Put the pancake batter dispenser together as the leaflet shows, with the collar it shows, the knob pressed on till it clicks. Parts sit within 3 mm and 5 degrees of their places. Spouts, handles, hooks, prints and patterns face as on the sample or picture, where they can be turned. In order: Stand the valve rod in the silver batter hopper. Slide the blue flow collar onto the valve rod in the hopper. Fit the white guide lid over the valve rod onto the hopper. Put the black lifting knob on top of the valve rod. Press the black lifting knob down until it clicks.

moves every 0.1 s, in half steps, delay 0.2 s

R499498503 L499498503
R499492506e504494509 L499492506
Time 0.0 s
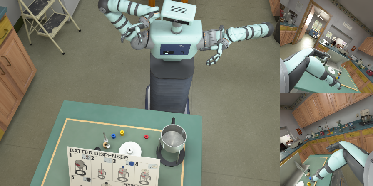C553 R487727504489539409401500512081t513490603i518589604m503590605e448715568 L582736483404520481482502598080t513510603i518411604m503411605e683748547

R500480507e511480531 L499478506e499484503
R498466508497500499500e518460546 L500464507497500499500e500466507
R498454508e521446551 L499454510e498450511
R500446507e525442548 L498446508e496440512
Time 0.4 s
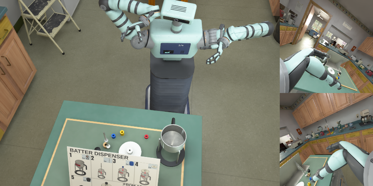C553 R486723505489538408401500512081t513490603i518589604m503590605e450711574 L582732484404520481482503598080t513510603i518411604m503411605e683745548

R499448506e520446535 L499446503e494440513
R498456501e508450516 L502454499e495444515
R499460498e503450505 L499460498e495444515
R497460499e502452503 L497462499e495444515
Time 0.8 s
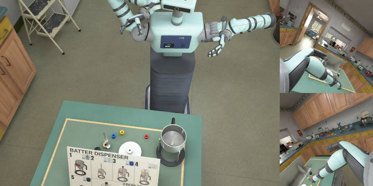C553 R487712506489538408401500512081t513490603i518589604m503590605e455698582 L582721485404520481482503598080t513510603i518411604m503411605e682732551

R498458501e503452505 L498458501e495442515
R499460503e502452503 L499458503e494442516
R499460503e501454502 L501460502e494442516
R498460501e500454500 L500460500e493442514
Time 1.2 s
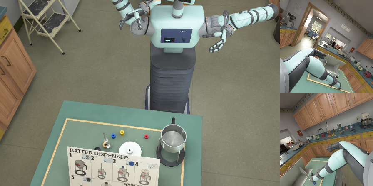C553 R487703505489538408401500512081t513490603i518589604m503590605e455687583 L582712484404520482482503598080t513510603i518411604m503411605e680719554

R499460498e502454499 L499460498e491438515
R499466498e501454497 L499466498e490438514
R499478498503500501500e499460496 L499476498502500499500e493448512
Re499478496 L499490498e494470506
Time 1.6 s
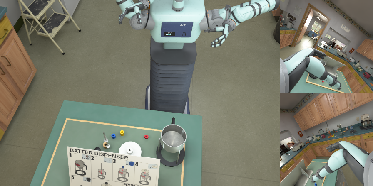C553 R487695505489538408401500512081t513490603i518589604m503590605e456677583 L582704484404520481482503598080t513510603i518411604m503411605e679705558

R497498499
hold
hold
hold
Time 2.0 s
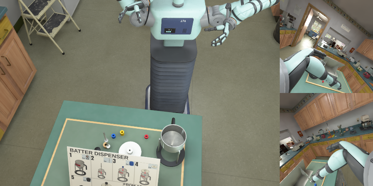C553 R486694504489539409401500512081t513490603i518589604m503590605e456674582 L582703484404520482482502598080t513510603i518411604m503411605e678702558

L498496504 B500499501
B501495508
B503488520
B506479534
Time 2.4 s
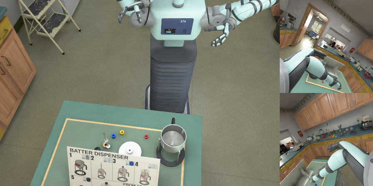C553 R487694504489539409401500511081t513490603i518589604m503590605e455674581 L583703484404520481481502598080t513510603i518411604m503411605e677702559

L487496499500500500500 B509471547
B511464557
B512460565
L495498496 B513458570
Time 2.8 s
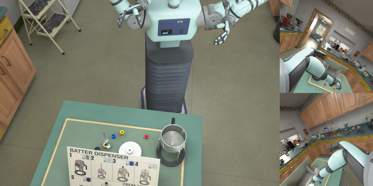C553 R485694492502539408400500498081t513490603i518589604m503590605e443675564 L583703486407520468468502595080t513510603i518411604m503411605e666701573

R504496499 B514457571
R507496500 B514457569
B513460564
B511465557
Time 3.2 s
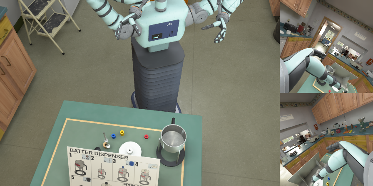C553 R486694473522539411403500476081t513490603i518589604m503590605e430674535 L583703488417520448448502585080t513510603i518411604m503411605e646702591

B509472547
B506479534
B503488520
hold
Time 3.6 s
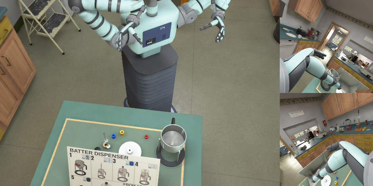C553 R489694459535539415407500462081t513490603i518589604m503590605e425674513 L582703488425520437436502577080t513510603i518411604m503411605e631702601

hold
hold
hold
hold
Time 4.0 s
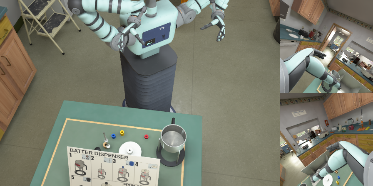C553 R491694460536539415408500461081t513490603i518589604m503590605e425674511 L584703490426519436435502576080t513510603i518411604m503411605e629702602

hold
hold
hold
hold
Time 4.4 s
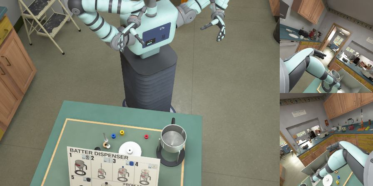C553 R490694459536539415408500461081t513490603i518589604m503590605e425674511 L583703489426520436435502576080t513510603i518411604m503411605e629702602

R499496503
R491490494502502496500
R476476478507504486500
R454460459514504474500
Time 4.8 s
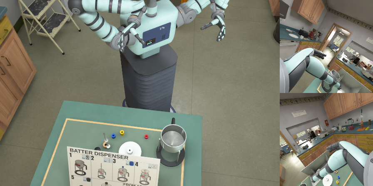C553 R490693459536539415408501461081t513490603i518589604m503590605e424675511 L584703489426520436435502576080t513510603i518411604m503411605e629702602

R428452435522504464500
R405458409529504457500
R385476387535502451500
R377508363541498449500e446594425
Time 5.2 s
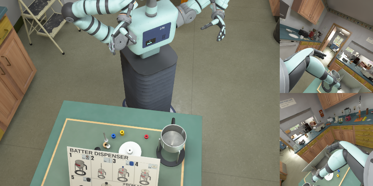C553 R476684445545543421411531467081t513490603i518589604m503590605e412686503 L584703489426520436435502576080t513510603i518411604m503411605e629702602

R385552343545494452500e466602412
R412600333548488457500e491608396
R455640333549480465500e519608387
R504666346547474474500
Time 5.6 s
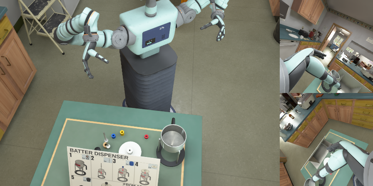C553 R452696412566546441433571480081t513490603i518589604m503590605e404708483 L583703489426520436435502576080t513510603i518411604m503411605e629702602

R550674372542470484500
R581664404536470493500
R593642434529470500500
R591612460520472506500
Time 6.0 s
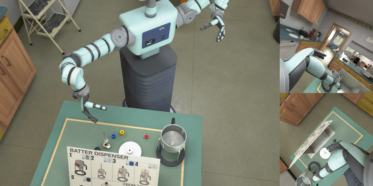C553 R461734384583550476447585494081t513490603i518589604m503590605e419727460 L583703488426520436435502576080t513510603i518411604m503411605e629702602

R577582478514478507500
R556554490507484507500
R531528496502490503500
R510510501
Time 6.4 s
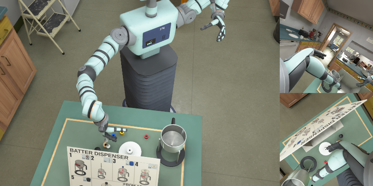C553 R477754378583555498445583495081t513490603i518589604m503590605e435732449 L584703489426520436435502576080t513510603i518411604m503411605e629702602

hold
hold
hold
hold
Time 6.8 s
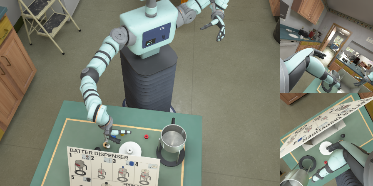C553 R479755378583555499445583494081t513490603i518589604m503590605e436733449 L583703489426520436435502576080t513510603i518411604m503411605e629702602

hold
R501494504
R499492506
hold
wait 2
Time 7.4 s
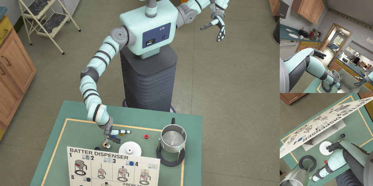C553 R479755378583555499445583494081t513490603i518589604m503590605e436733449 L583703489426520436435502576080t513510603i518411604m503411605e629702602

R485498514493496507500t500505501i500495501m500495500
R470500527487490516500t500510501i500490501m500489500e454494521
R461500532482486519500t500511501i500488501m500488500
R461498532478484521500t500512500i500489500m500488500
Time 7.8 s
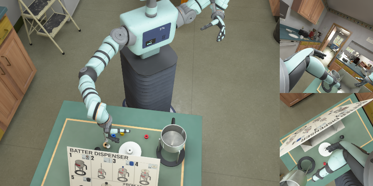C553 R475755380580560499440579488077t513495604i518583605m503585605e430732452 L583703489426520436435502576080t513510603i518411604m503411605e629702602

R467498529479484523500t500511500i500489500m500488500
R470500527479484523500t500511500i500489500m500488500
R473502525479484523500t500512500i500489500m500488500
R473502525479484523500t500505500i500498500m500499500
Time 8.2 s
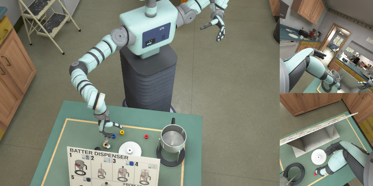C553 R467756386568573496430564468048t513508605i518569606m503569605e419730459 L583703489426520436435502576080t513510603i518411604m503411605e629702602

R473502525478482524500t501516498i500491499m500496499
R473502525478482524500t500501500i500497500m500497500
R472504523479484523500t500504499i500495499
R472506523478484521500t500497500i500501500
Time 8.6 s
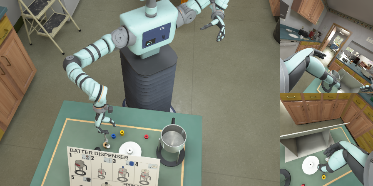C553 R461758391554584491425543449028t513521604i518560605m504563605e411727466 L583703489426520436435502576080t513510603i518411604m503411605e629702602

R470508524477484523500
R470512524478484524500
R474518522479486523500
R476524518482486519500
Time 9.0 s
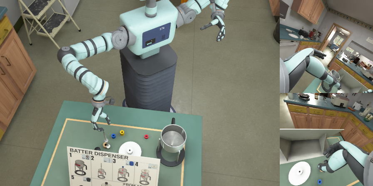C553 R454761396540590482427519434030t513518604i518561605m504561605e405719476 L583703489426520436435502576080t513510603i518411604m503411605e629702602

R483530511485488517500
R492530505487490513500
R497518502
R498502501
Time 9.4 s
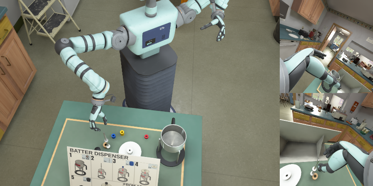C553 R450768398530592474432501426031t513518604i518561605m504561605e404714481 L583703489426520436435502576080t513510603i518411604m503411605e629702602

hold
hold
hold
hold
R501512497t500504500i500495500m500495500
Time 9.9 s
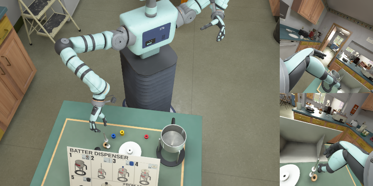C553 R450769398530592473433500426031t513518604i518561605m504561605e404714481 L583703489426520436435502576080t513510603i518411604m503411605e629702602

R503528491499500503500
R507532488i500495500m500495500
R505528489t500503501i500495500m500495500
R504522492t500503501i500495500m500495500
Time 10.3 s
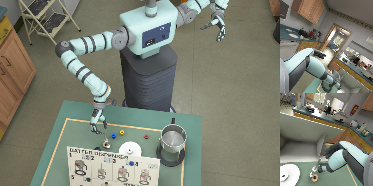C553 R451774395529592473433499426022t513521604i518556605m504556605e404719478 L583703489426520436435502576080t513510603i518411604m503411605e629702602

R505514497t499504500i500495500m500495500
R503504501t499505500i500495500m500495500
Rt500506500i500495500m500495500
Rt500505500i500495500m500494500
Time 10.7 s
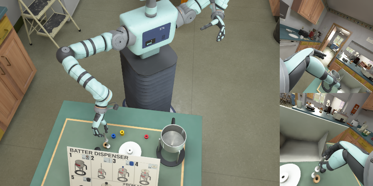C553 R451778394529592473433499426013t513525605i518550605m504550606e404723476 L583703489426520436435502576080t513510603i518411604m503411605e629702602

Rt500506500i500494500m500494500
Rt500506500i500494500m500495500
Rt500502499i500498499m500499499
Rt501504498i499496498m500500499
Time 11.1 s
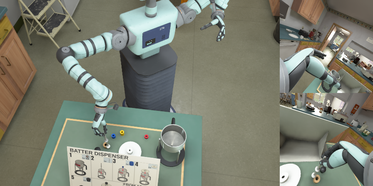C553 R451778394529592473433499426002t513530605i518546606m504544606e404723476 L583703489426520436435502576080t513510603i518411604m503411605e629702602

Ri499497498
hold
Ri500497499
R499494503
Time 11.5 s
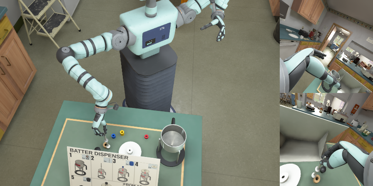C553 R451778394529592473433499426002t513530604i517546606m504544605e404723476 L583703489426520436435502576080t513510603i518411604m503411605e629702602

R499476503
R502456503
R513434501500496500500
R526418500500492500500
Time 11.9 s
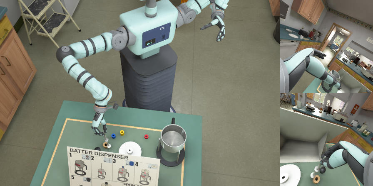C553 R452774394529592473433499426002t513531604i518546606m504544605e404721477 L583703489426520436435502576080t513510603i518411604m503411605e629702602

R544414498500488500500t501504499
R560418497500486500500
R567422497500484500500
R570424494501482502500
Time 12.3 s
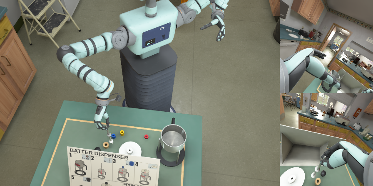C553 R461756393531592476439500421002t513531604i518546606m504544605e407722473 L583703489426520436435502576080t513510603i518411604m503411605e629702602

R573426495499480503500
R577430497498478501500
R579432496500478500500
R580434495500478500500
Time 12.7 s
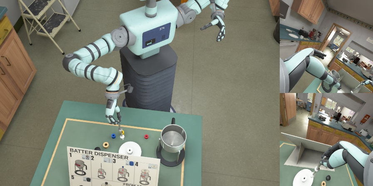C553 R477741391533593481452499412002t513531604i518546606m504544605e416724462 L583703489426520436435502576080t513510603i518411604m503411605e629702602

R583438496498478501500
R585442495498476501500e567472468
R586446496500476500500e569462474
R589448497500476500500i500496498e573466476
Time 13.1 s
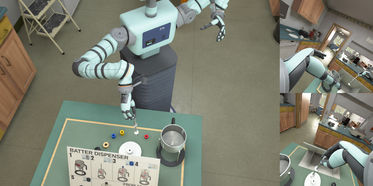C553 R496727390534593488468499405002t513531604i518546606m504544605e431720453 L583703489426520436435502576080t513510603i518411604m503411605e629702602

R590454496498476501500e573470481
R592466495498478501500e578470484
R597484494500478500500
R597502494500478500500
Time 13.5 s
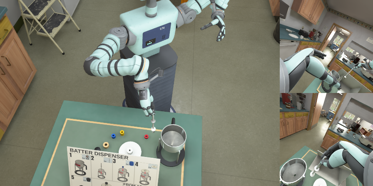C553 R517718388534594495486500401001t513531604i518545605m504544605e448712448 L583703489426520436435502576080t513510603i518411604m503411605e629702602

R580534495498480501500
R559568495497482499500
R531586496499484498500
R509590499502486499500
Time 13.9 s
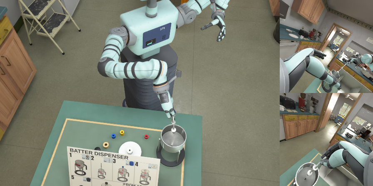C553 R535726387534594500502499400001t513531604i518545605m503544605e461716445 L584703489426520436435502576080t513510603i518411604m503411605e629702602

R498580501502488499500
R497570502500490500500e487552494
R497562502
R499556503500496500500
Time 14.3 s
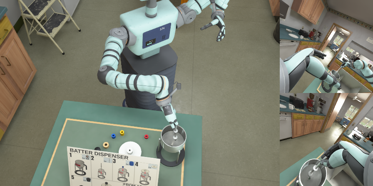C553 R537744387533594504511500401001t513531604i518545605m503544605e458727444 L583703489426520436435502576080t513510603i518411604m503411605e629702602

R499552503
R498550501
R498540501
R497528502
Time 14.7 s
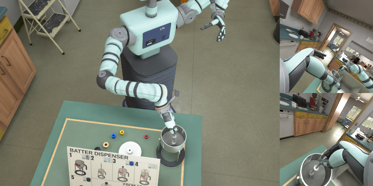C553 R537757387533594504513500401001t513531604i518545605m503545605e455734443 L584703489426520436435502576080t513510603i518411604m503411605e629702602

R497512502
hold
R499496503
hold
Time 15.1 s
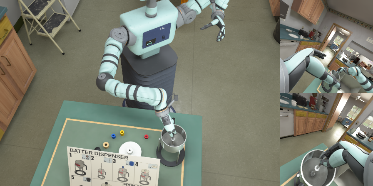C553 R537762387533594504513500401001t513531604i518545605m503545605e455737444 L583703489426520436435502576080t513510603i518411604m503411605e629702602

Rt501503499i499498499
R498498501t500501500i500499500
R498500501t500499500i500501500m500501500
Rt500499500i500501500m500502500
Rt500498500i500502500m500503500
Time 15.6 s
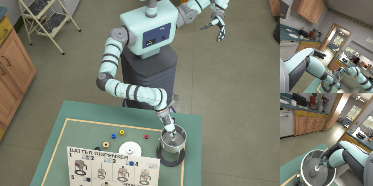C553 R537762387533594505513500401002t513530605i518546605m503545605e455737443 L584703489426520436435502576080t513510603i518411604m503411605e629702602

Rt500497500i500503500m500503500
Rt500494500i500506500m500507500
Rt500490500i500511500m500512500
Rt500493500m500510500
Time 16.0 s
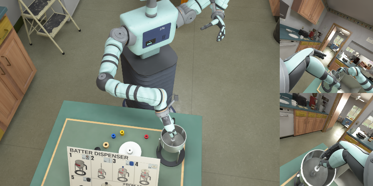C553 R537762387533594504513500401010t513527604i518549605m503549605e455737443 L584703489426520436435502576080t513510603i518411604m503411605e629702602

hold
Ri500503500
R497498502
hold
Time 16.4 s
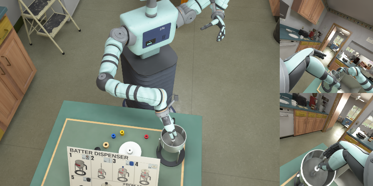C553 R537762387533594504513500401026t513520604i518559605m503559605e455737443 L584703489426520436435502576080t513510603i518411604m503411605e629702602

hold
hold
R493466504t500494500i500505500m500505500
R484440508499502498500t500491500i500509500m500509500
R453452519499504498500
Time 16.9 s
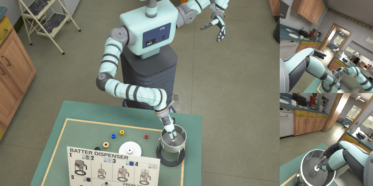C553 R536759387533594504513500401029t513519605i518560605m503560605e454735444 L584703489426520436435502576080t513510603i518411604m503411605e629702602

R419474529502504499500m500504500
R402500533502504499500e409506526
R400522534501506497500
R404536532501506497500
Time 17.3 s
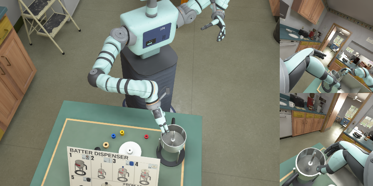C553 R521754392535594503510499400044t512511604i518568605m503568605e439733447 L584703489426520436435502576080t513510603i518411604m503411605e629702602

R407542533502508499500
R411548532502508499500
R413552531502508499500
R414554530502508499500
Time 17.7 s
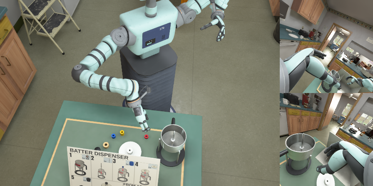C553 R501763399536593500504499400044t512511604i518568605m503568605e419734458 L583703489426520436435502576080t513510603i518411604m503411605e629702602

R416558529501508497500
R418560528501508497500
R420562528501508497500
R424564526502508499500
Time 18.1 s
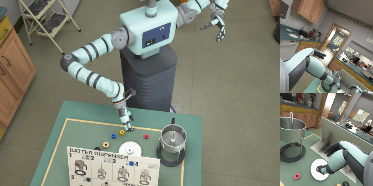C553 R482776405538592498497499400044t512511604i518568605m503568605e406727472 L583703489426520436435502576080t513510603i518411604m503411605e629702602

R427566524502508499500
R429570523499508498500
R432572523499506498500
R440574522502504499500
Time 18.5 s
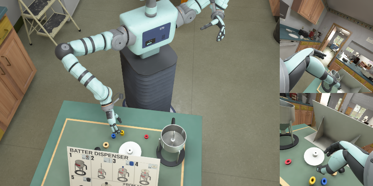C553 R466792410540592496491499400044t512511604i518568605m503568605e402719480 L583703489426520436435502576080t513510603i518411604m503411605e629702602

R449572517502504499500
R466564510500504500500
R483550507500504500500
R493526504
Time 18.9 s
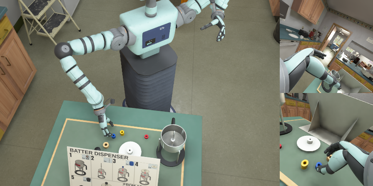C553 R455809413541591495488500401044t512511604i518568605m503568605e401723481 L583703489426520436435502576080t513510603i518411604m503411605e629702602

hold
R501496502
hold
R501498502t500504500i500497500m500497500
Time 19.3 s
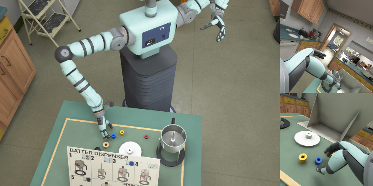C553 R454812413541591495487500401044t512511604i518568605m503568605e400726481 L583703489426520436435502576080t513510603i518411604m503411605e629702602

R505508497t500506500i500495500m500495500
R510518493t500506500m500495500
R513522494t500505500i500495500m500495500
R511522495t500504500i500495500m500495500
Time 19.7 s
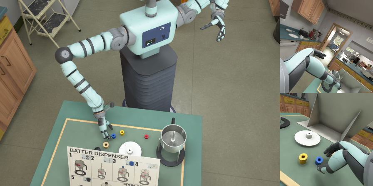C553 R455815412540591495487500401035t513516605i518564605m503563605e400730480 L583703489426520436435502576080t513510603i518411604m503411605e629702602

R509516496t500504500m500495500
R507510500t500504500i500496500m500495500e497526502
Rt500504500i500496500m500495500
R499498503t500504500i500496500m500495500
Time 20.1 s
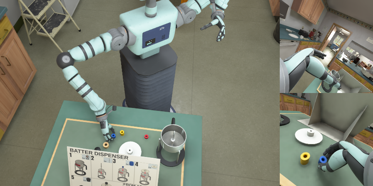C553 R457820411540591495487500401025t513520605i518559605m503557605e400737479 L583703489426520436435502576080t513510603i518411604m503411605e629702602

Rt500505500i500496500m500495500
Ri500496500m500495500
Rt500499500i500495500m500500499
Rt500504499i499499500m500499499
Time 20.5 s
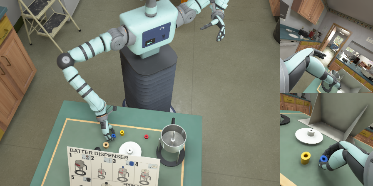C553 R457820411541591495487500401017t513523605i518554605m503553606e399738479 L583703489426520436435502576080t513510603i518411604m503411605e629701602

Rt501509498i499497499m500498499
Rt501512497i499496498m500496499
Rt500509497i500496498m500497499
Ri500495499m500496499
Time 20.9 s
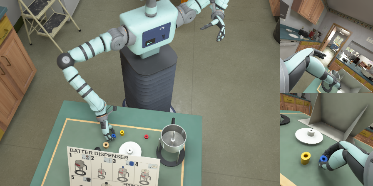C553 R457820411541591495487500401016t513524605i517554605m503552605e399738479 L583703489426520436435502576080t513510603i518411604m503411605e629701602

R501494502t500508498i500495499
R504472499
R511446498
R526424495
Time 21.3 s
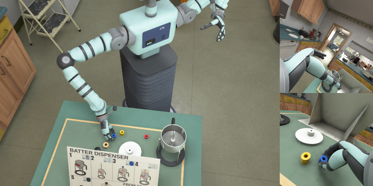C553 R458817411540591495487500401016t513525604i518554605m503552606e400736479 L583703489426520436435502576080t513510603i518411604m503411605e629701602

R544410490500498500500
R555408485
R561408484499496498500t500510497i500494498m501496498
R563410483t500511497i500493498m501495498
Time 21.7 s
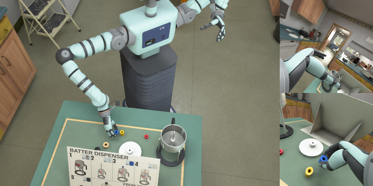C553 R466800408540591495488500401016t513525604i518554605m503552606e402727478 L583703489426520436435502576080t513510603i518411604m503411605e629701602

R566414481500496500500
R569416481
R571418480500496500500
R572420479t501511497
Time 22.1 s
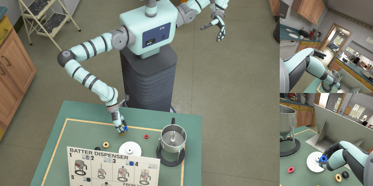C553 R481781404540591496491500400015t513525604i518554605m504552606e406729472 L583703489426520436435502576080t513510603i518411604m503411605e629701602

R575424479499496498500
R578426477
R578428477497498499500
R581430478498496501500
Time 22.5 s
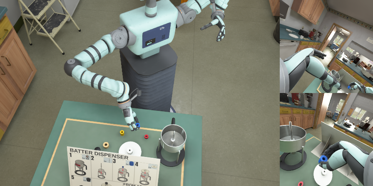C553 R498764398541591498493500400015t513525604i518554605m504552606e417733460 L583703489426520436435502576080t513510603i518411604m503411605e629701602

R586434477
R589440475499498498500
R591450474499498498500
R591466474497498499500
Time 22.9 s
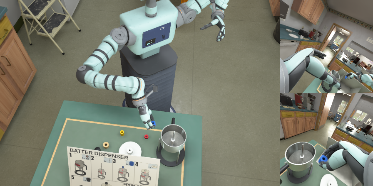C553 R517750392541591499496501400015t513525604i518554605m504552606e436731449 L583703489426520436435502576080t513510603i518411604m503411605e629702602

R584486476497498499500
R558512483
R532530491
R511524495t501509498i499495499
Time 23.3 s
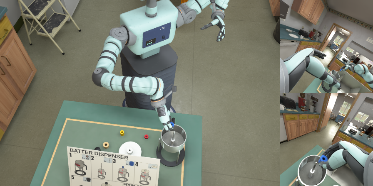C553 R535748387540592500498501400015t513525604i518554605m504552606e454730444 L584703489426520436435502576080t513510603i518411604m503411605e629702602

R499508498499500498500t501508498i499496499
hold
Rm500496498
R499498503
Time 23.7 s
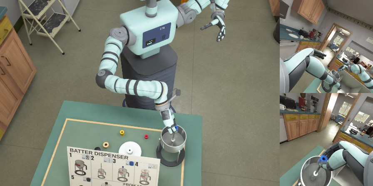C553 R537751386541591499498500400016t513524604i518554605m504552605e455731444 L583703489426520436435502576080t513510603i518411604m503411605e629702602

R499502503497500502500
R497506502496500505500
R497506502496500505500
R498508504498500504500
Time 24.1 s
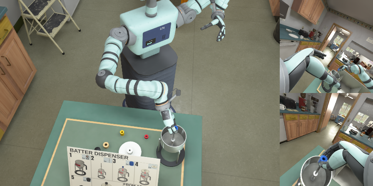C553 R537752386539592497498498400016t513524604i518554605m503552605e455732444 L584703489426520436435502576080t513510603i518411604m503411605e629702602

R498514504
R498520501
R498530501
R499544503
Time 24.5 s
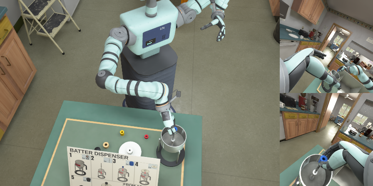C553 R536756386537593497498497400016t513524604i518554605m503552605e455733444 L584703489426520436435502576080t513510603i518411604m503411605e629702602

R499554503e500540500
R497558502
R497554502
R498544501
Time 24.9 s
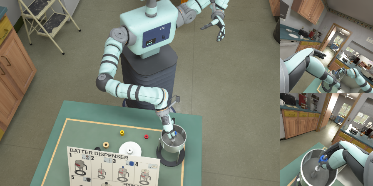C553 R536768386537593497498497400016t513524604i518554605m503552605e454740444 L584703489426520436435502576080t513510603i518411604m503411605e629702602

R499530503
R499520503
R498508501498500501500
hold
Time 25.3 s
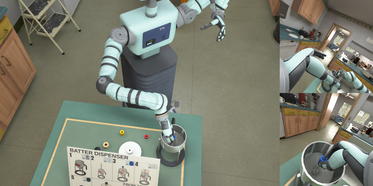C553 R536776386537593497498497400016t513524604i518554605m503552605e453745444 L583703489426520436435502576080t513510603i518411604m503411605e629702602

hold
R499498503t500506499i500496499m500497499
R499500503t500502500i500499500m500499500
Rt500499500i500501500m500501500
Rt500499500i500502500m500502500
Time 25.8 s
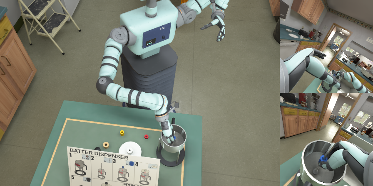C553 R536777386537593496498497400016t513524605i518554605m503552605e453745444 L584703489426520436435502576080t513510603i518411604m503411605e629702602

R498498501t500498500i500502500m500502500
Rt500498500i500503500m500503500
Rt500496500i500503500m500504500
Rt500498500m500505500
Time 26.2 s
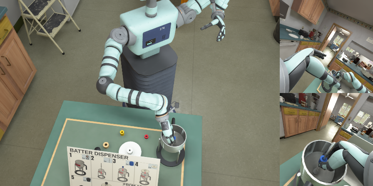C553 R536777386537593496498497400020t513522605i518556606m503554605e454745444 L584703489426520436435502576080t513510603i518411604m503411605e629702602

hold
R497494502
R497468502t500494500i500506500m500506500
R498436501t500489500i500511500m500511500
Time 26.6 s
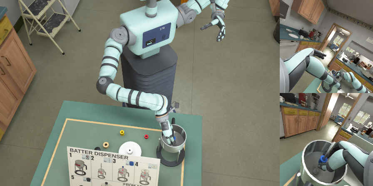C553 R536777386537593496498497400026t513520605i518559606m503559605e453745444 L584703489426520436435502576080t513510603i518411604m503411605e629702602

R499410503t500488500i500512500m500512500
R495400503502502499500
R463420505
R426454508501502497500e443484511
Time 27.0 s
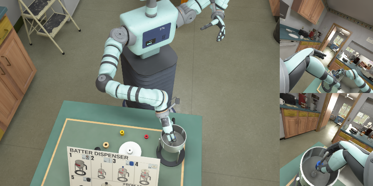C553 R536762386537593496497497400048t513510605i518570606m503570606e454735444 L583703489426520436435502576080t513510603i518411604m503411605e629702602

R407494508501504497500e424506519
R401528510502504499500
R405550508502504499500
R413560507501504497500
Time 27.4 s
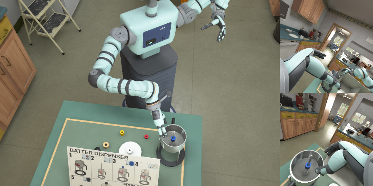C553 R521756388538592496495497400052t513507605i518572606m503572605e437734448 L584703489426520436435502576080t513510603i518411604m503411605e629702602

R421568507502502499500
R423570507503502498500
R428574507503504498500
R431580504502504499500
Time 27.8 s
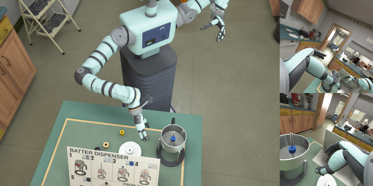C553 R502770389540592495492498400052t513507605i518572606m503572605e422739457 L583703489426520436435502576080t513510603i518411604m503411605e629701602

R436582504502504499500
R440584503502504499500
R446584502
R455580501499502498500
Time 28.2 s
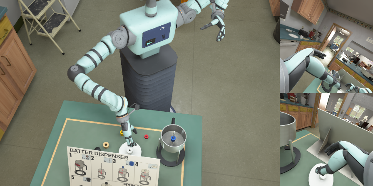C553 R487789390541591496489500401052t513507605i518572606m503572605e413743463 L583703489426520436435502576080t513510603i518411604m503411605e629701602

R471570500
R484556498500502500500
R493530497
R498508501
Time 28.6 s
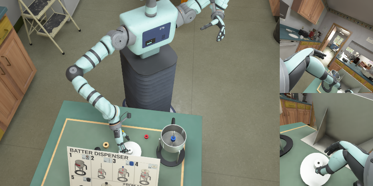C553 R478806389542591495488500401052t513507605i518572606m503572605e412750466 L583703489426520436435502576080t513510603i518411604m503411605e629701602

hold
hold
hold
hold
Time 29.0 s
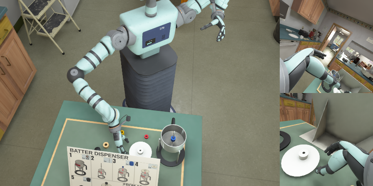C553 R478809389542591495488500401052t513507605i518572606m503572605e412750466 L583703489426520436435502576080t513510603i518411604m503411605e629701602

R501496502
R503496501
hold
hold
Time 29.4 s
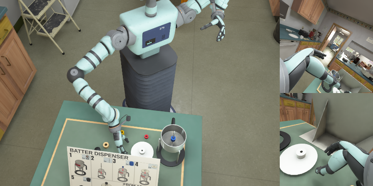C553 R478809389542591495488500401052t513507605i518572606m503572605e412750466 L583703489426520436435502576080t513510603i518411604m503411605e629701602

R519484504500498500500
R541474504500494500500
R556482502500490500500
R562494500500490500500
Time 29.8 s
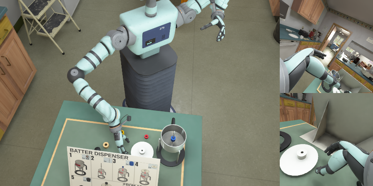C553 R481807389542591496489500401052t513507605i518572606m503572605e414750464 L583703489426520436435502576080t513510603i518411604m503411605e629701602

R554506498498492501500
R538512496
R519508500500498500500
R504502502
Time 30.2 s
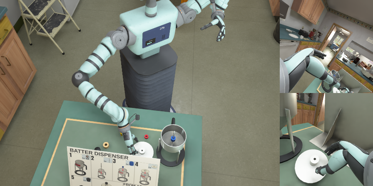C553 R493808388541591498495500400052t513507605i518572606m503572605e420755460 L584703489426520436435502576080t513510603i518411604m503411605e629701602

hold
hold
R506508498499500498500t500502500i500498500m500497500
R511522495t500504500i500496500m500495500e513528498
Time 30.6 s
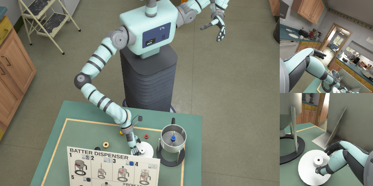C553 R494809388541591499496500400052t513507605i518572606m503572605e421755460 L583703489426520436435502576080t513510603i518411604m503411605e629701602

R511526495m500495500
R511524498t500504500i500496500m500495500
R509516499t500503500i500495500m500495500
R504510499t500504500i500495500m500495500
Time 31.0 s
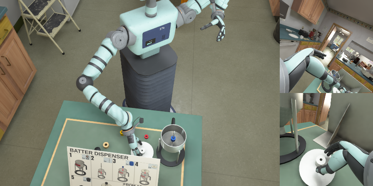C553 R497814387542591499496500400045t513510605i518568606m503568606e424760459 L583703489426520436435502576080t513510603i518411604m503411605e629702602

R503504501t500504500i500495500m500494500
Rt500504500i500494500m500494500
Rt500505500i500494500m500494500
Rt500505500i500494500m500494500
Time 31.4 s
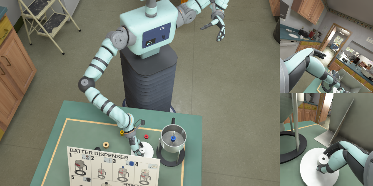C553 R498817387542591498496500400035t513514605i518562606m503561606e425762459 L583703489426520436435502576080t513510603i518411604m503411605e629702602

Rt500505500i500494500m500494500
Rt500501500m500499500
Rt500511497i500494498m500497498
Rt501520494i499489496m500494497
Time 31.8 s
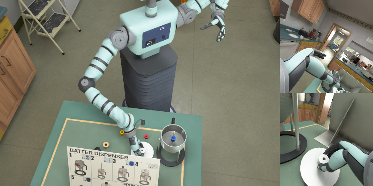C553 R498817387542591498496500400026t513517605i518556606m503556606e425762459 L583703489426520436435502576080t513510603i518411604m503411605e629702602

Rt502527491i499485494m501492496
hold
R498492501i500484495m501491497
R498472501
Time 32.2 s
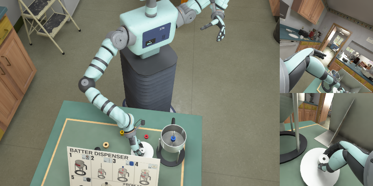C553 R498817387542591498496500400024t513519604i517556605m503556605e425762459 L583703489426520436435502576080t513510603i518411604m503411605e629702602

R497446502
R492422503500498500500
R491402504
R489394502500498500500
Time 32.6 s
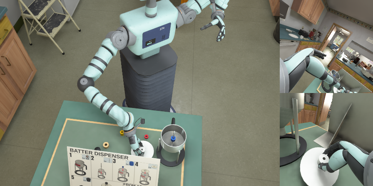C553 R497809387542591498496500400023t512520604i519556606m504556606e423756458 L583703489426520436435502576080t513510603i518411604m503411605e629702602

R491392501500496500500
R496390501
R503390501500496500500t504524492i498483494m500490496
R513394501
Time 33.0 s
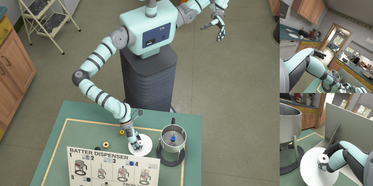C553 R495786387542591499498500400023t512520604i519556606m504556606e420743458 L583703489426520436435502576080t513510603i518411604m503411605e629702602

R523394502500498500500
R535398503500496500500
R547406503
R562414503499496498500
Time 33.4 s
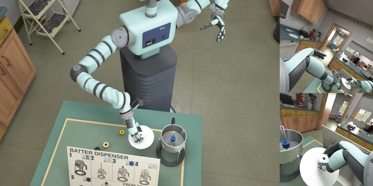C553 R499763386542591500500500400023t514520604i519556606m503555605e424734455 L583703489426520436435502576080t513510603i518411604m503411605e629702602

R573424502
R585438502500498500500
R593454503498498501500
R591474505498498501500e580496476
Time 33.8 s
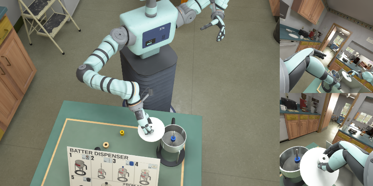C553 R514746386542591501503500400023t514520604i519556606m503555605e438728448 L583703489426520436435502576080t513510603i518411604m503411605e629702602

R584496505499498498500
R560518504499498498500
R533528502
R511520502
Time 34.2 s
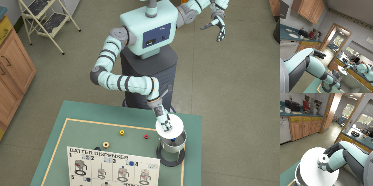C553 R534743387542591502505500400023t514520604i519556606m503555605e453728444 L584703489426520436435502576080t513510603i518411604m503411605e629702602

hold
hold
hold
hold
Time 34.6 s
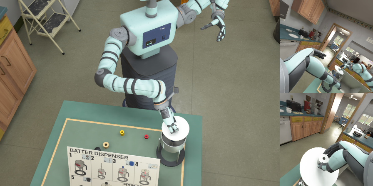C553 R536747386542591502505500400023t514520604i519556606m503555605e454729444 L583703489426520436435502576080t513510603i518411604m503411605e629702602

hold
R498504501499500503500
R498510501498500504500
R498510501496500505500
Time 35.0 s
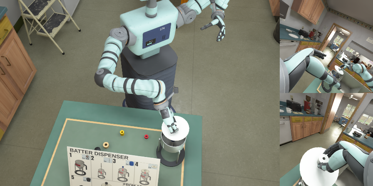C553 R536747386542591502505500400023t514520604i519556606m503555605e454730444 L584703489426520436435502576080t513510603i518411604m503411605e629702602

R498510501497500507500
R499512503
R499516503
R498524501
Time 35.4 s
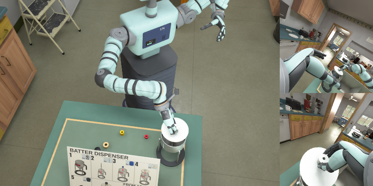C553 R536751386538593500505498400023t514520604i519556606m503555605e454730444 L583703489426520436435502576080t513510603i518411604m503411605e629702602

R498530501
R497538502
R498538504t501524492
R498532504
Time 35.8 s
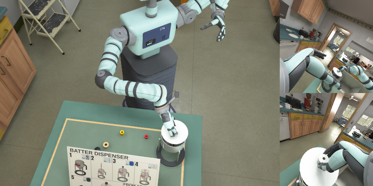C553 R537758386538593500505498400023t514520604i519556606m503555605e453734444 L584703489426520436435502576080t513510603i518411604m503411605e629702602

R498524501
R498518501
R498514501
R500516500
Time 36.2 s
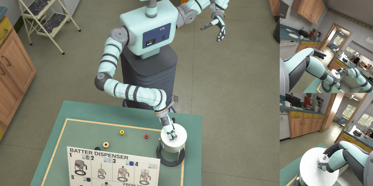C553 R536765386538593500505498400023t513519604i519555605m503555605e453737444 L583703489426520436435502576080t513510603i518411604m503411605e629702602

R500522500
R502526499
R502528499501500502500
R502526499
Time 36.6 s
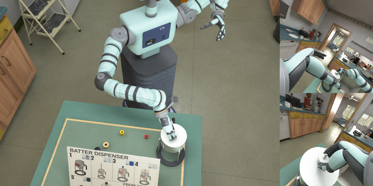C553 R536766386538592499505497400023t514520604i519555605m503554605e453738444 L583703490426520436435502576080t513510603i518411604m503411605e629702602

R502524499
R502516499
R500506500e503508501
R500506500
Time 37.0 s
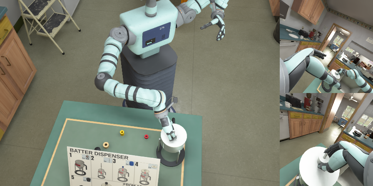C553 R536766386538592499505496400023t513519604i519555605m503554604e453738444 L583703490426520436435502576080t513510603i518411604m503411605e629702602

R500506500
hold
hold
R501504502t501519495i498488496m501495498
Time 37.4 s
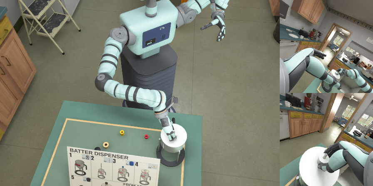C553 R536766386538593499505497400023t513519604i519555605m503554604e453739444 L584703489426520436435502576080t513510603i518411604m503411605e629702602

R501502502t500507499i499496499m500498500
Rt500499500i500501500m500501500
R499500503t500499500i501501500m500501500
R499496503t500499500i501502500m500502500
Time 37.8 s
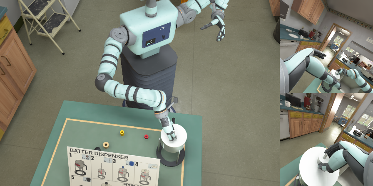C553 R536766386538593500505498400025t513518605i518556605m503554604e453739444 L583703489426520436435502576080t513510603i518411604m503411605e629702602

R499492503t500498500i500502500m500503501
Rt500495500i500506500m500507501
Rt500490500i499511500m500512501
Rt500492500i499511500m500512500
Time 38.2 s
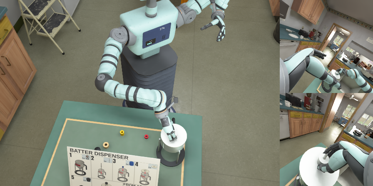C553 R536766386538593500505498400031t513515605i519559606m503558605e453738444 L584703489426520436435502576080t513510603i518411604m503411605e629702602

R497496502
Rt500499500m500504500
R498492501m500502500
R498466501t500498500i500503500m500504500
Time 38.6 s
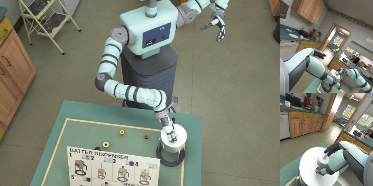C553 R536765386538593500505498400050t513507605i518570606m503570605e453738444 L583703489426520436435502576080t513510603i518411604m503411605e629702602

R492438503500502500500
R461436506500504500500
R427450509500508500500
R404478510501510497500
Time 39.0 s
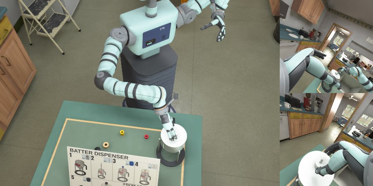C553 R533755386537593499504498400054t513506605i518573606m503573605e450733444 L584703489426520436435502576080t513510603i518411604m503411605e629702602

R394506510501512497500
R394524510502512499500
R397532510502512499500
R400538511502514499500
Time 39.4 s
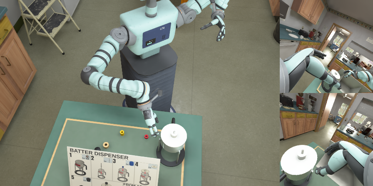C553 R511755389539592496495498400055t513506605i518573606m503573605e432731451 L583703489426520436435502576080t513510603i518411604m503411605e629702602

R401542510500516500500
R404544510500516500500
R405546512502514499500
R407550511502516499500
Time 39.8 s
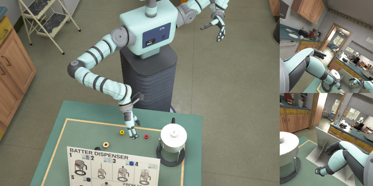C553 R489765390539592491483498401055t513506605i518573606m503573605e415730462 L583703489426520436435502576080t513510603i518411604m503411605e629702602

R408552510502516499500
R408554510502516499500
R410556509500516500500
R415558508500514500500
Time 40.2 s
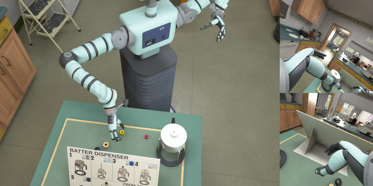C553 R468777392539591487471499404055t513506605i518573606m503573605e406725473 L583703489426520436435502576080t513510603i518411604m503411605e629702602

R415562508502514499500
R416564507502514499500
R420566505500512500500
R427568502500510500500
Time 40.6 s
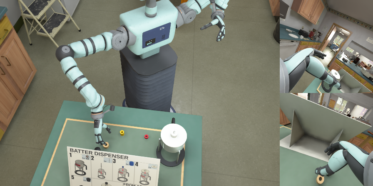C553 R449792393539591484461500408055t513506605i518573606m503573605e403722478 L583703489426520436435502576080t513510603i518411604m503411605e629702602

R438568500500508500500
R457560497500508500500
R475550495
R489526498
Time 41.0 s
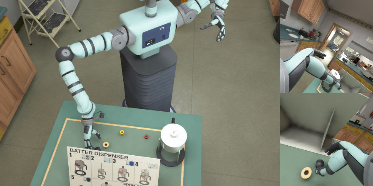C553 R435807393538591482455501411055t513506605i518573606m503573605e402727478 L583703489426520436435502576080t513510603i518411604m503411605e629702602

R498504501
hold
hold
hold
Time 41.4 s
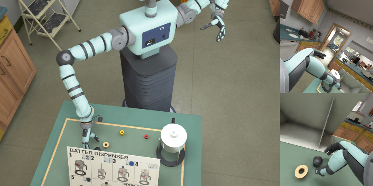C553 R434811392538591481455500411055t513506605i518573606m503573605e402730477 L583703489426520436435502576080t513510603i518411604m503411605e629702602

hold
R506510498500502500500t500505500i500496500m500495500
R512522492
R512524492t500505500i500496500m500495500
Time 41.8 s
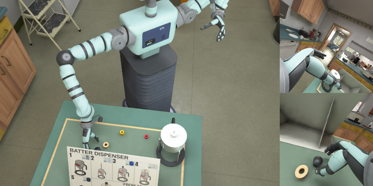C553 R434812392538591481454500411053t513506605i518572606m503572605e402732477 L583703489426520436435502576080t513510603i518411604m503411605e629702602

R510520493499500503500t500504500i500495500m500495500
R507516496t500504500i500495500m500495500
R503510498t500504500i500495500m500495500
R503504501t500504500i500494500m500495500
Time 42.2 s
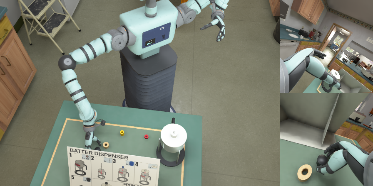C553 R436818390536591481454500411041t513512605i518566606m503566605e403738475 L583703489426520436435502576080t513510603i518411604m503411605e629702602

Rt500504500i500494500m500495500
R501496502t500504500i500494500m500495500
Rt500504500i500494500m500495500
Rt500499500i500499500m500495500
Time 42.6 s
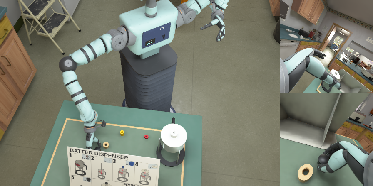C553 R437819390536591481454500411031t513516605i518560606m503559605e403739474 L583703489426520436435502576080t513510603i518411604m503411605e629702602

Rt500502499i500497499m501500500
Rt500508499i499495499m500500499
Rt501514498i499492498m500498499
Rt501516497i499490498m500496499
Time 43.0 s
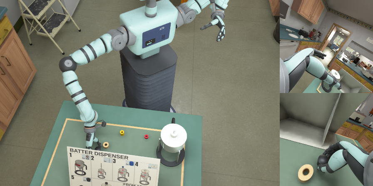C553 R437819390536591481454500411030t513516604i518558606m503558605e403739474 L583703489426520436435502576080t513510603i518411604m503411605e629702602

Ri500489497
R501492502m501495499
R504472502
R511446502
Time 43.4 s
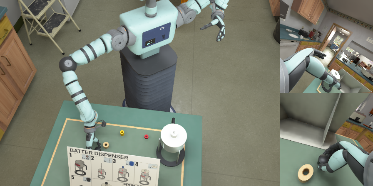C553 R437818389536591481454500411027t513517605i518557606m503558605e403739474 L583703489426520436435502576080t513510603i518411604m503411605e629702602

R533426502500498500500
R552412502500494500500
R563410502500494500500
R572414501499494498500
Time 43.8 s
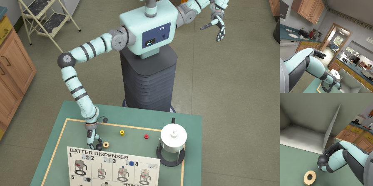C553 R443804389537591482456500410027t513517605i519557606m504557605e403730475 L583703489426520436435502576080t513510603i518411604m503411605e629702602

R577416500499492498500
R577420500500492500500
R578422499500492500500
R581424499500492500500
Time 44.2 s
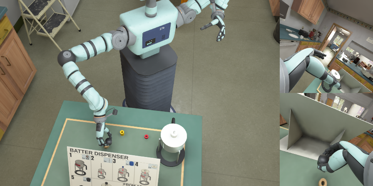C553 R460786389538591483460500408027t513517605i519557606m504557605e406727473 L583703489426520436435502576080t513510603i518411604m503411605e629702602

R584426500500492500500
R585428499500492500500
R585430499499492498500
R588432500499492498500
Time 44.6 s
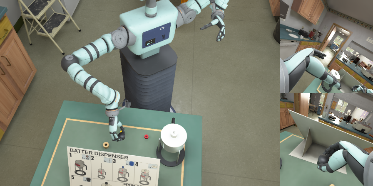C553 R479770388538591486466500406027t513517605i519557606m504557605e412729465 L583703489426520436435502576080t513510603i518411604m503411605e629702602

R591434500500492500500t502515496m500495498
R591438500500492500500
R593442499499492498500
R595444500499492498500
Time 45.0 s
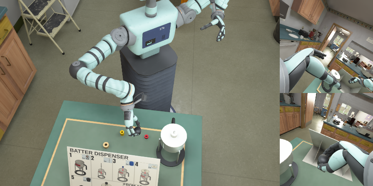C553 R499756388539591489472500404027t513517604i519557606m504557605e425729454 L583703489426520436435502576080t513510603i518411604m503411605e629702602

R598450500499492498500
R598458500498494501500
R597474498498496501500
R590492498499496498500
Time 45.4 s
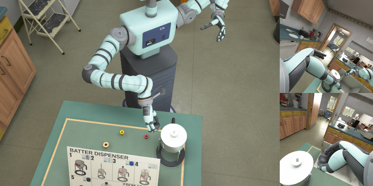C553 R521746387540591491477500403027t513517604i519557605m504557605e444726446 L583703489426520436435502576080t513510603i518411604m503411605e629702602

R564516499499496498500e556502490
R534530501e524510496
R511522502
R498506501
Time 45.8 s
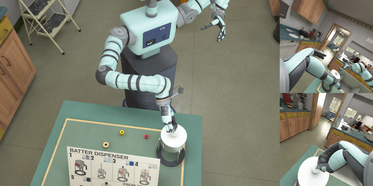C553 R536748386540591492480500402027t513517604i519557605m504557605e457726444 L584703489426520436435502576080t513510603i518411604m503411605e629702602

hold
hold
hold
hold
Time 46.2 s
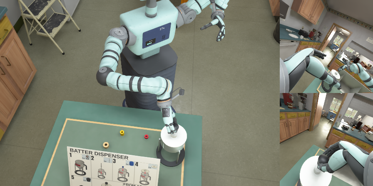C553 R536749386540591491480500402027t513517604i519557605m504557605e457727444 L583703489426520436435502576080t513510603i518411604m503411605e629702602

hold
R496498501
hold
hold
hold
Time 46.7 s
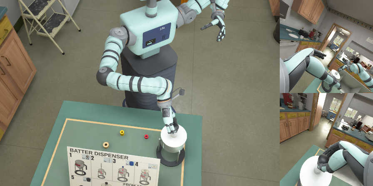C553 R536750386540591491480500402027t513517604i519557605m504557605e457727444 L584703489426520436435502576080t513510603i518411604m503411605e629702602

R499506503
R501514502503500501500
R501516502
R499516503
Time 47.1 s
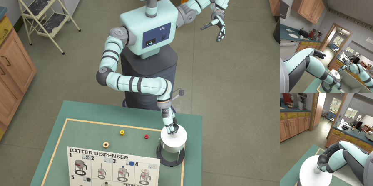C553 R536752386540591492479501402027t513517604i519557605m504557605e457728444 L584703489426520436435502576080t513510603i518411604m503411605e629702602

R498516501
R498514501
R499508503
hold
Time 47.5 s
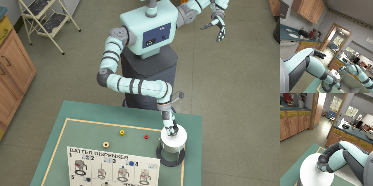C553 R536756386540591492480501402027t513517604i519557605m504557605e456730444 L584703489426520436435502576080t513510603i518411604m503411605e629702602

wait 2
R497498502t501508499i499495499m500498499
R497500502t501500500i500499500m500499500
Rt500499500i500501500m500501500
R499496503t500499500i500502500m500502500
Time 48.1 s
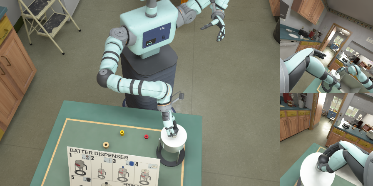C553 R536757386540591492480501402028t514517604i518558606m504557605e456730444 L584703489426520436435502576080t513510603i518411604m503411605e629702602

R506486501t500499500i500502500m500503500
R511474502t500498500i500503500m500503500
R508468509t499494500i500508500m500508500
R504470517t499496500
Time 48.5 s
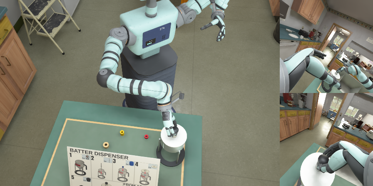C553 R537755386540591493480501402032t514515605i518560606m503560605e458729443 L583703489426520436435502576080t513510603i518411604m503411605e629702602

R501478523t499498500
R501488528i499501500
R503496522t500501500
R501502516
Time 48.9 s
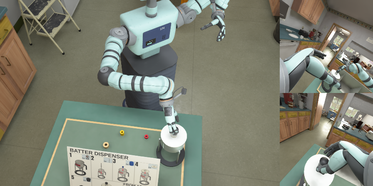C553 R539750390540591492479501402044t513511605i518567606m503567605e458726444 L584703489426520436435502576080t513510603i518411604m503411605e629702602

R499504510e498492501
R499506506e498490501
R498506501
R500510500
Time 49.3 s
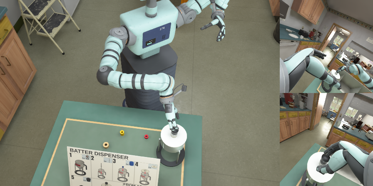C553 R540751393540591492480501402043t513512605i518567606m503567605e457724444 L584703489426520436435502576080t513510603i518411604m503411605e629702602

R502516499501500502500
R501522497
R502526496m499501502
R502530496m498502503
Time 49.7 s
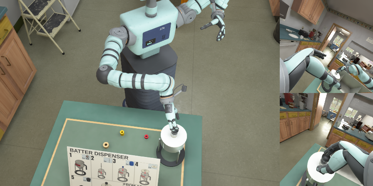C553 R539752393539591491479499402042t513512605i518567606m504566603e457725444 L583703489426520436435502576080t513510603i518411604m503411605e629702602

Rm498502504
Rm498503506
R502516499m497504506
R501506502m497504506
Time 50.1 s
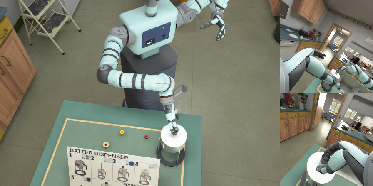C553 R539753392539591490479498402042t513512605i518567606m505565602e457725444 L583703490426520436435502576080t513510603i518411604m503411605e629702602

R499496503m497505505
R499488503
R498490501
Rm499502500
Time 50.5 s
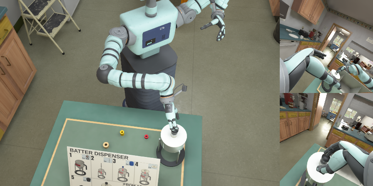C553 R540751393539592491479499402043t513512605i518567606m503568607e458723444 L584703489426520436435502576080t513510603i518411604m503411605e629702602

Rm500501499
R496496505m501499498
R498494504t500498500i500502500m502499498
R498484501t500493500i500507500m502505498
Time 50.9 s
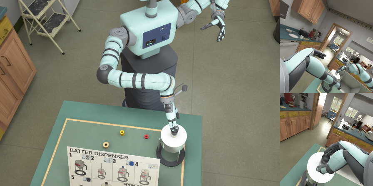C553 R540750393539592492479501402044t513512605i518567606m502570607e457723444 L584703489426520436435502576080t513510603i518411604m503411605e629702602

R498472501t500488500i500513500m501511499
R494464509t500486500i500514500m500513500
R489460519m500509500
R483458528
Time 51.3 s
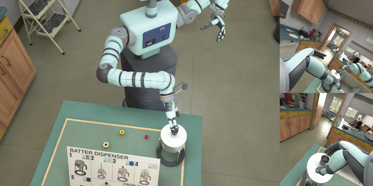C553 R539746393539592492479501402061t513503605i518577606m503576606e457720445 L584703489426520436435502576080t513510603i518411604m503411605e629702602

R477456534
R474456541
R474460541
R476464537
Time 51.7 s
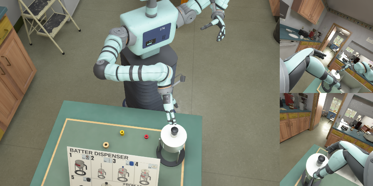C553 R535737399539592492479500402075t513495605i518583606m503583606e452715447 L583703489426520436435502576080t513510603i518411604m503411605e629702602

R477468534
R480470532
R483474525
R491484515
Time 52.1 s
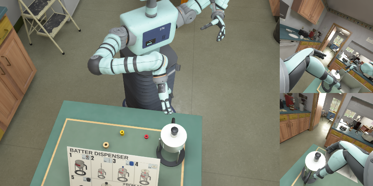C553 R531730407539592492479500402075t513495605i518583606m503583606e447710449 L584703489426520436435502576080t513510603i518411604m503411605e629702602

hold
hold
R498498501
hold
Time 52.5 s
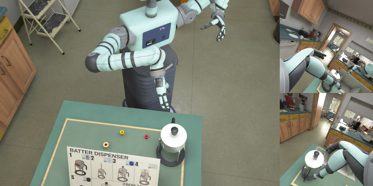C553 R529728410539592492479501402075t513495605i518583606m503583606e446709450 L583703489426520436435502576080t513510603i518411604m503411605e629702602

hold
hold
hold
hold
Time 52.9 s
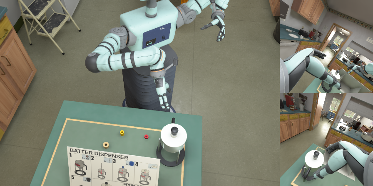C553 R529728410539592492479501402075t513495605i518583606m503583606e446709450 L584703489426520436435502576080t513510603i518411604m503411605e629702602

hold
hold
hold
hold
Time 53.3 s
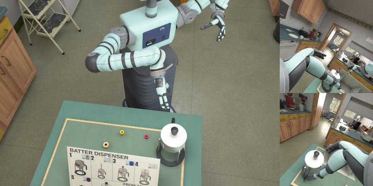C553 R529728410539592492479501402075t513495605i518583606m503583606e446709450 L584703489426520436435502576080t513510603i518411604m503411605e629702602

done
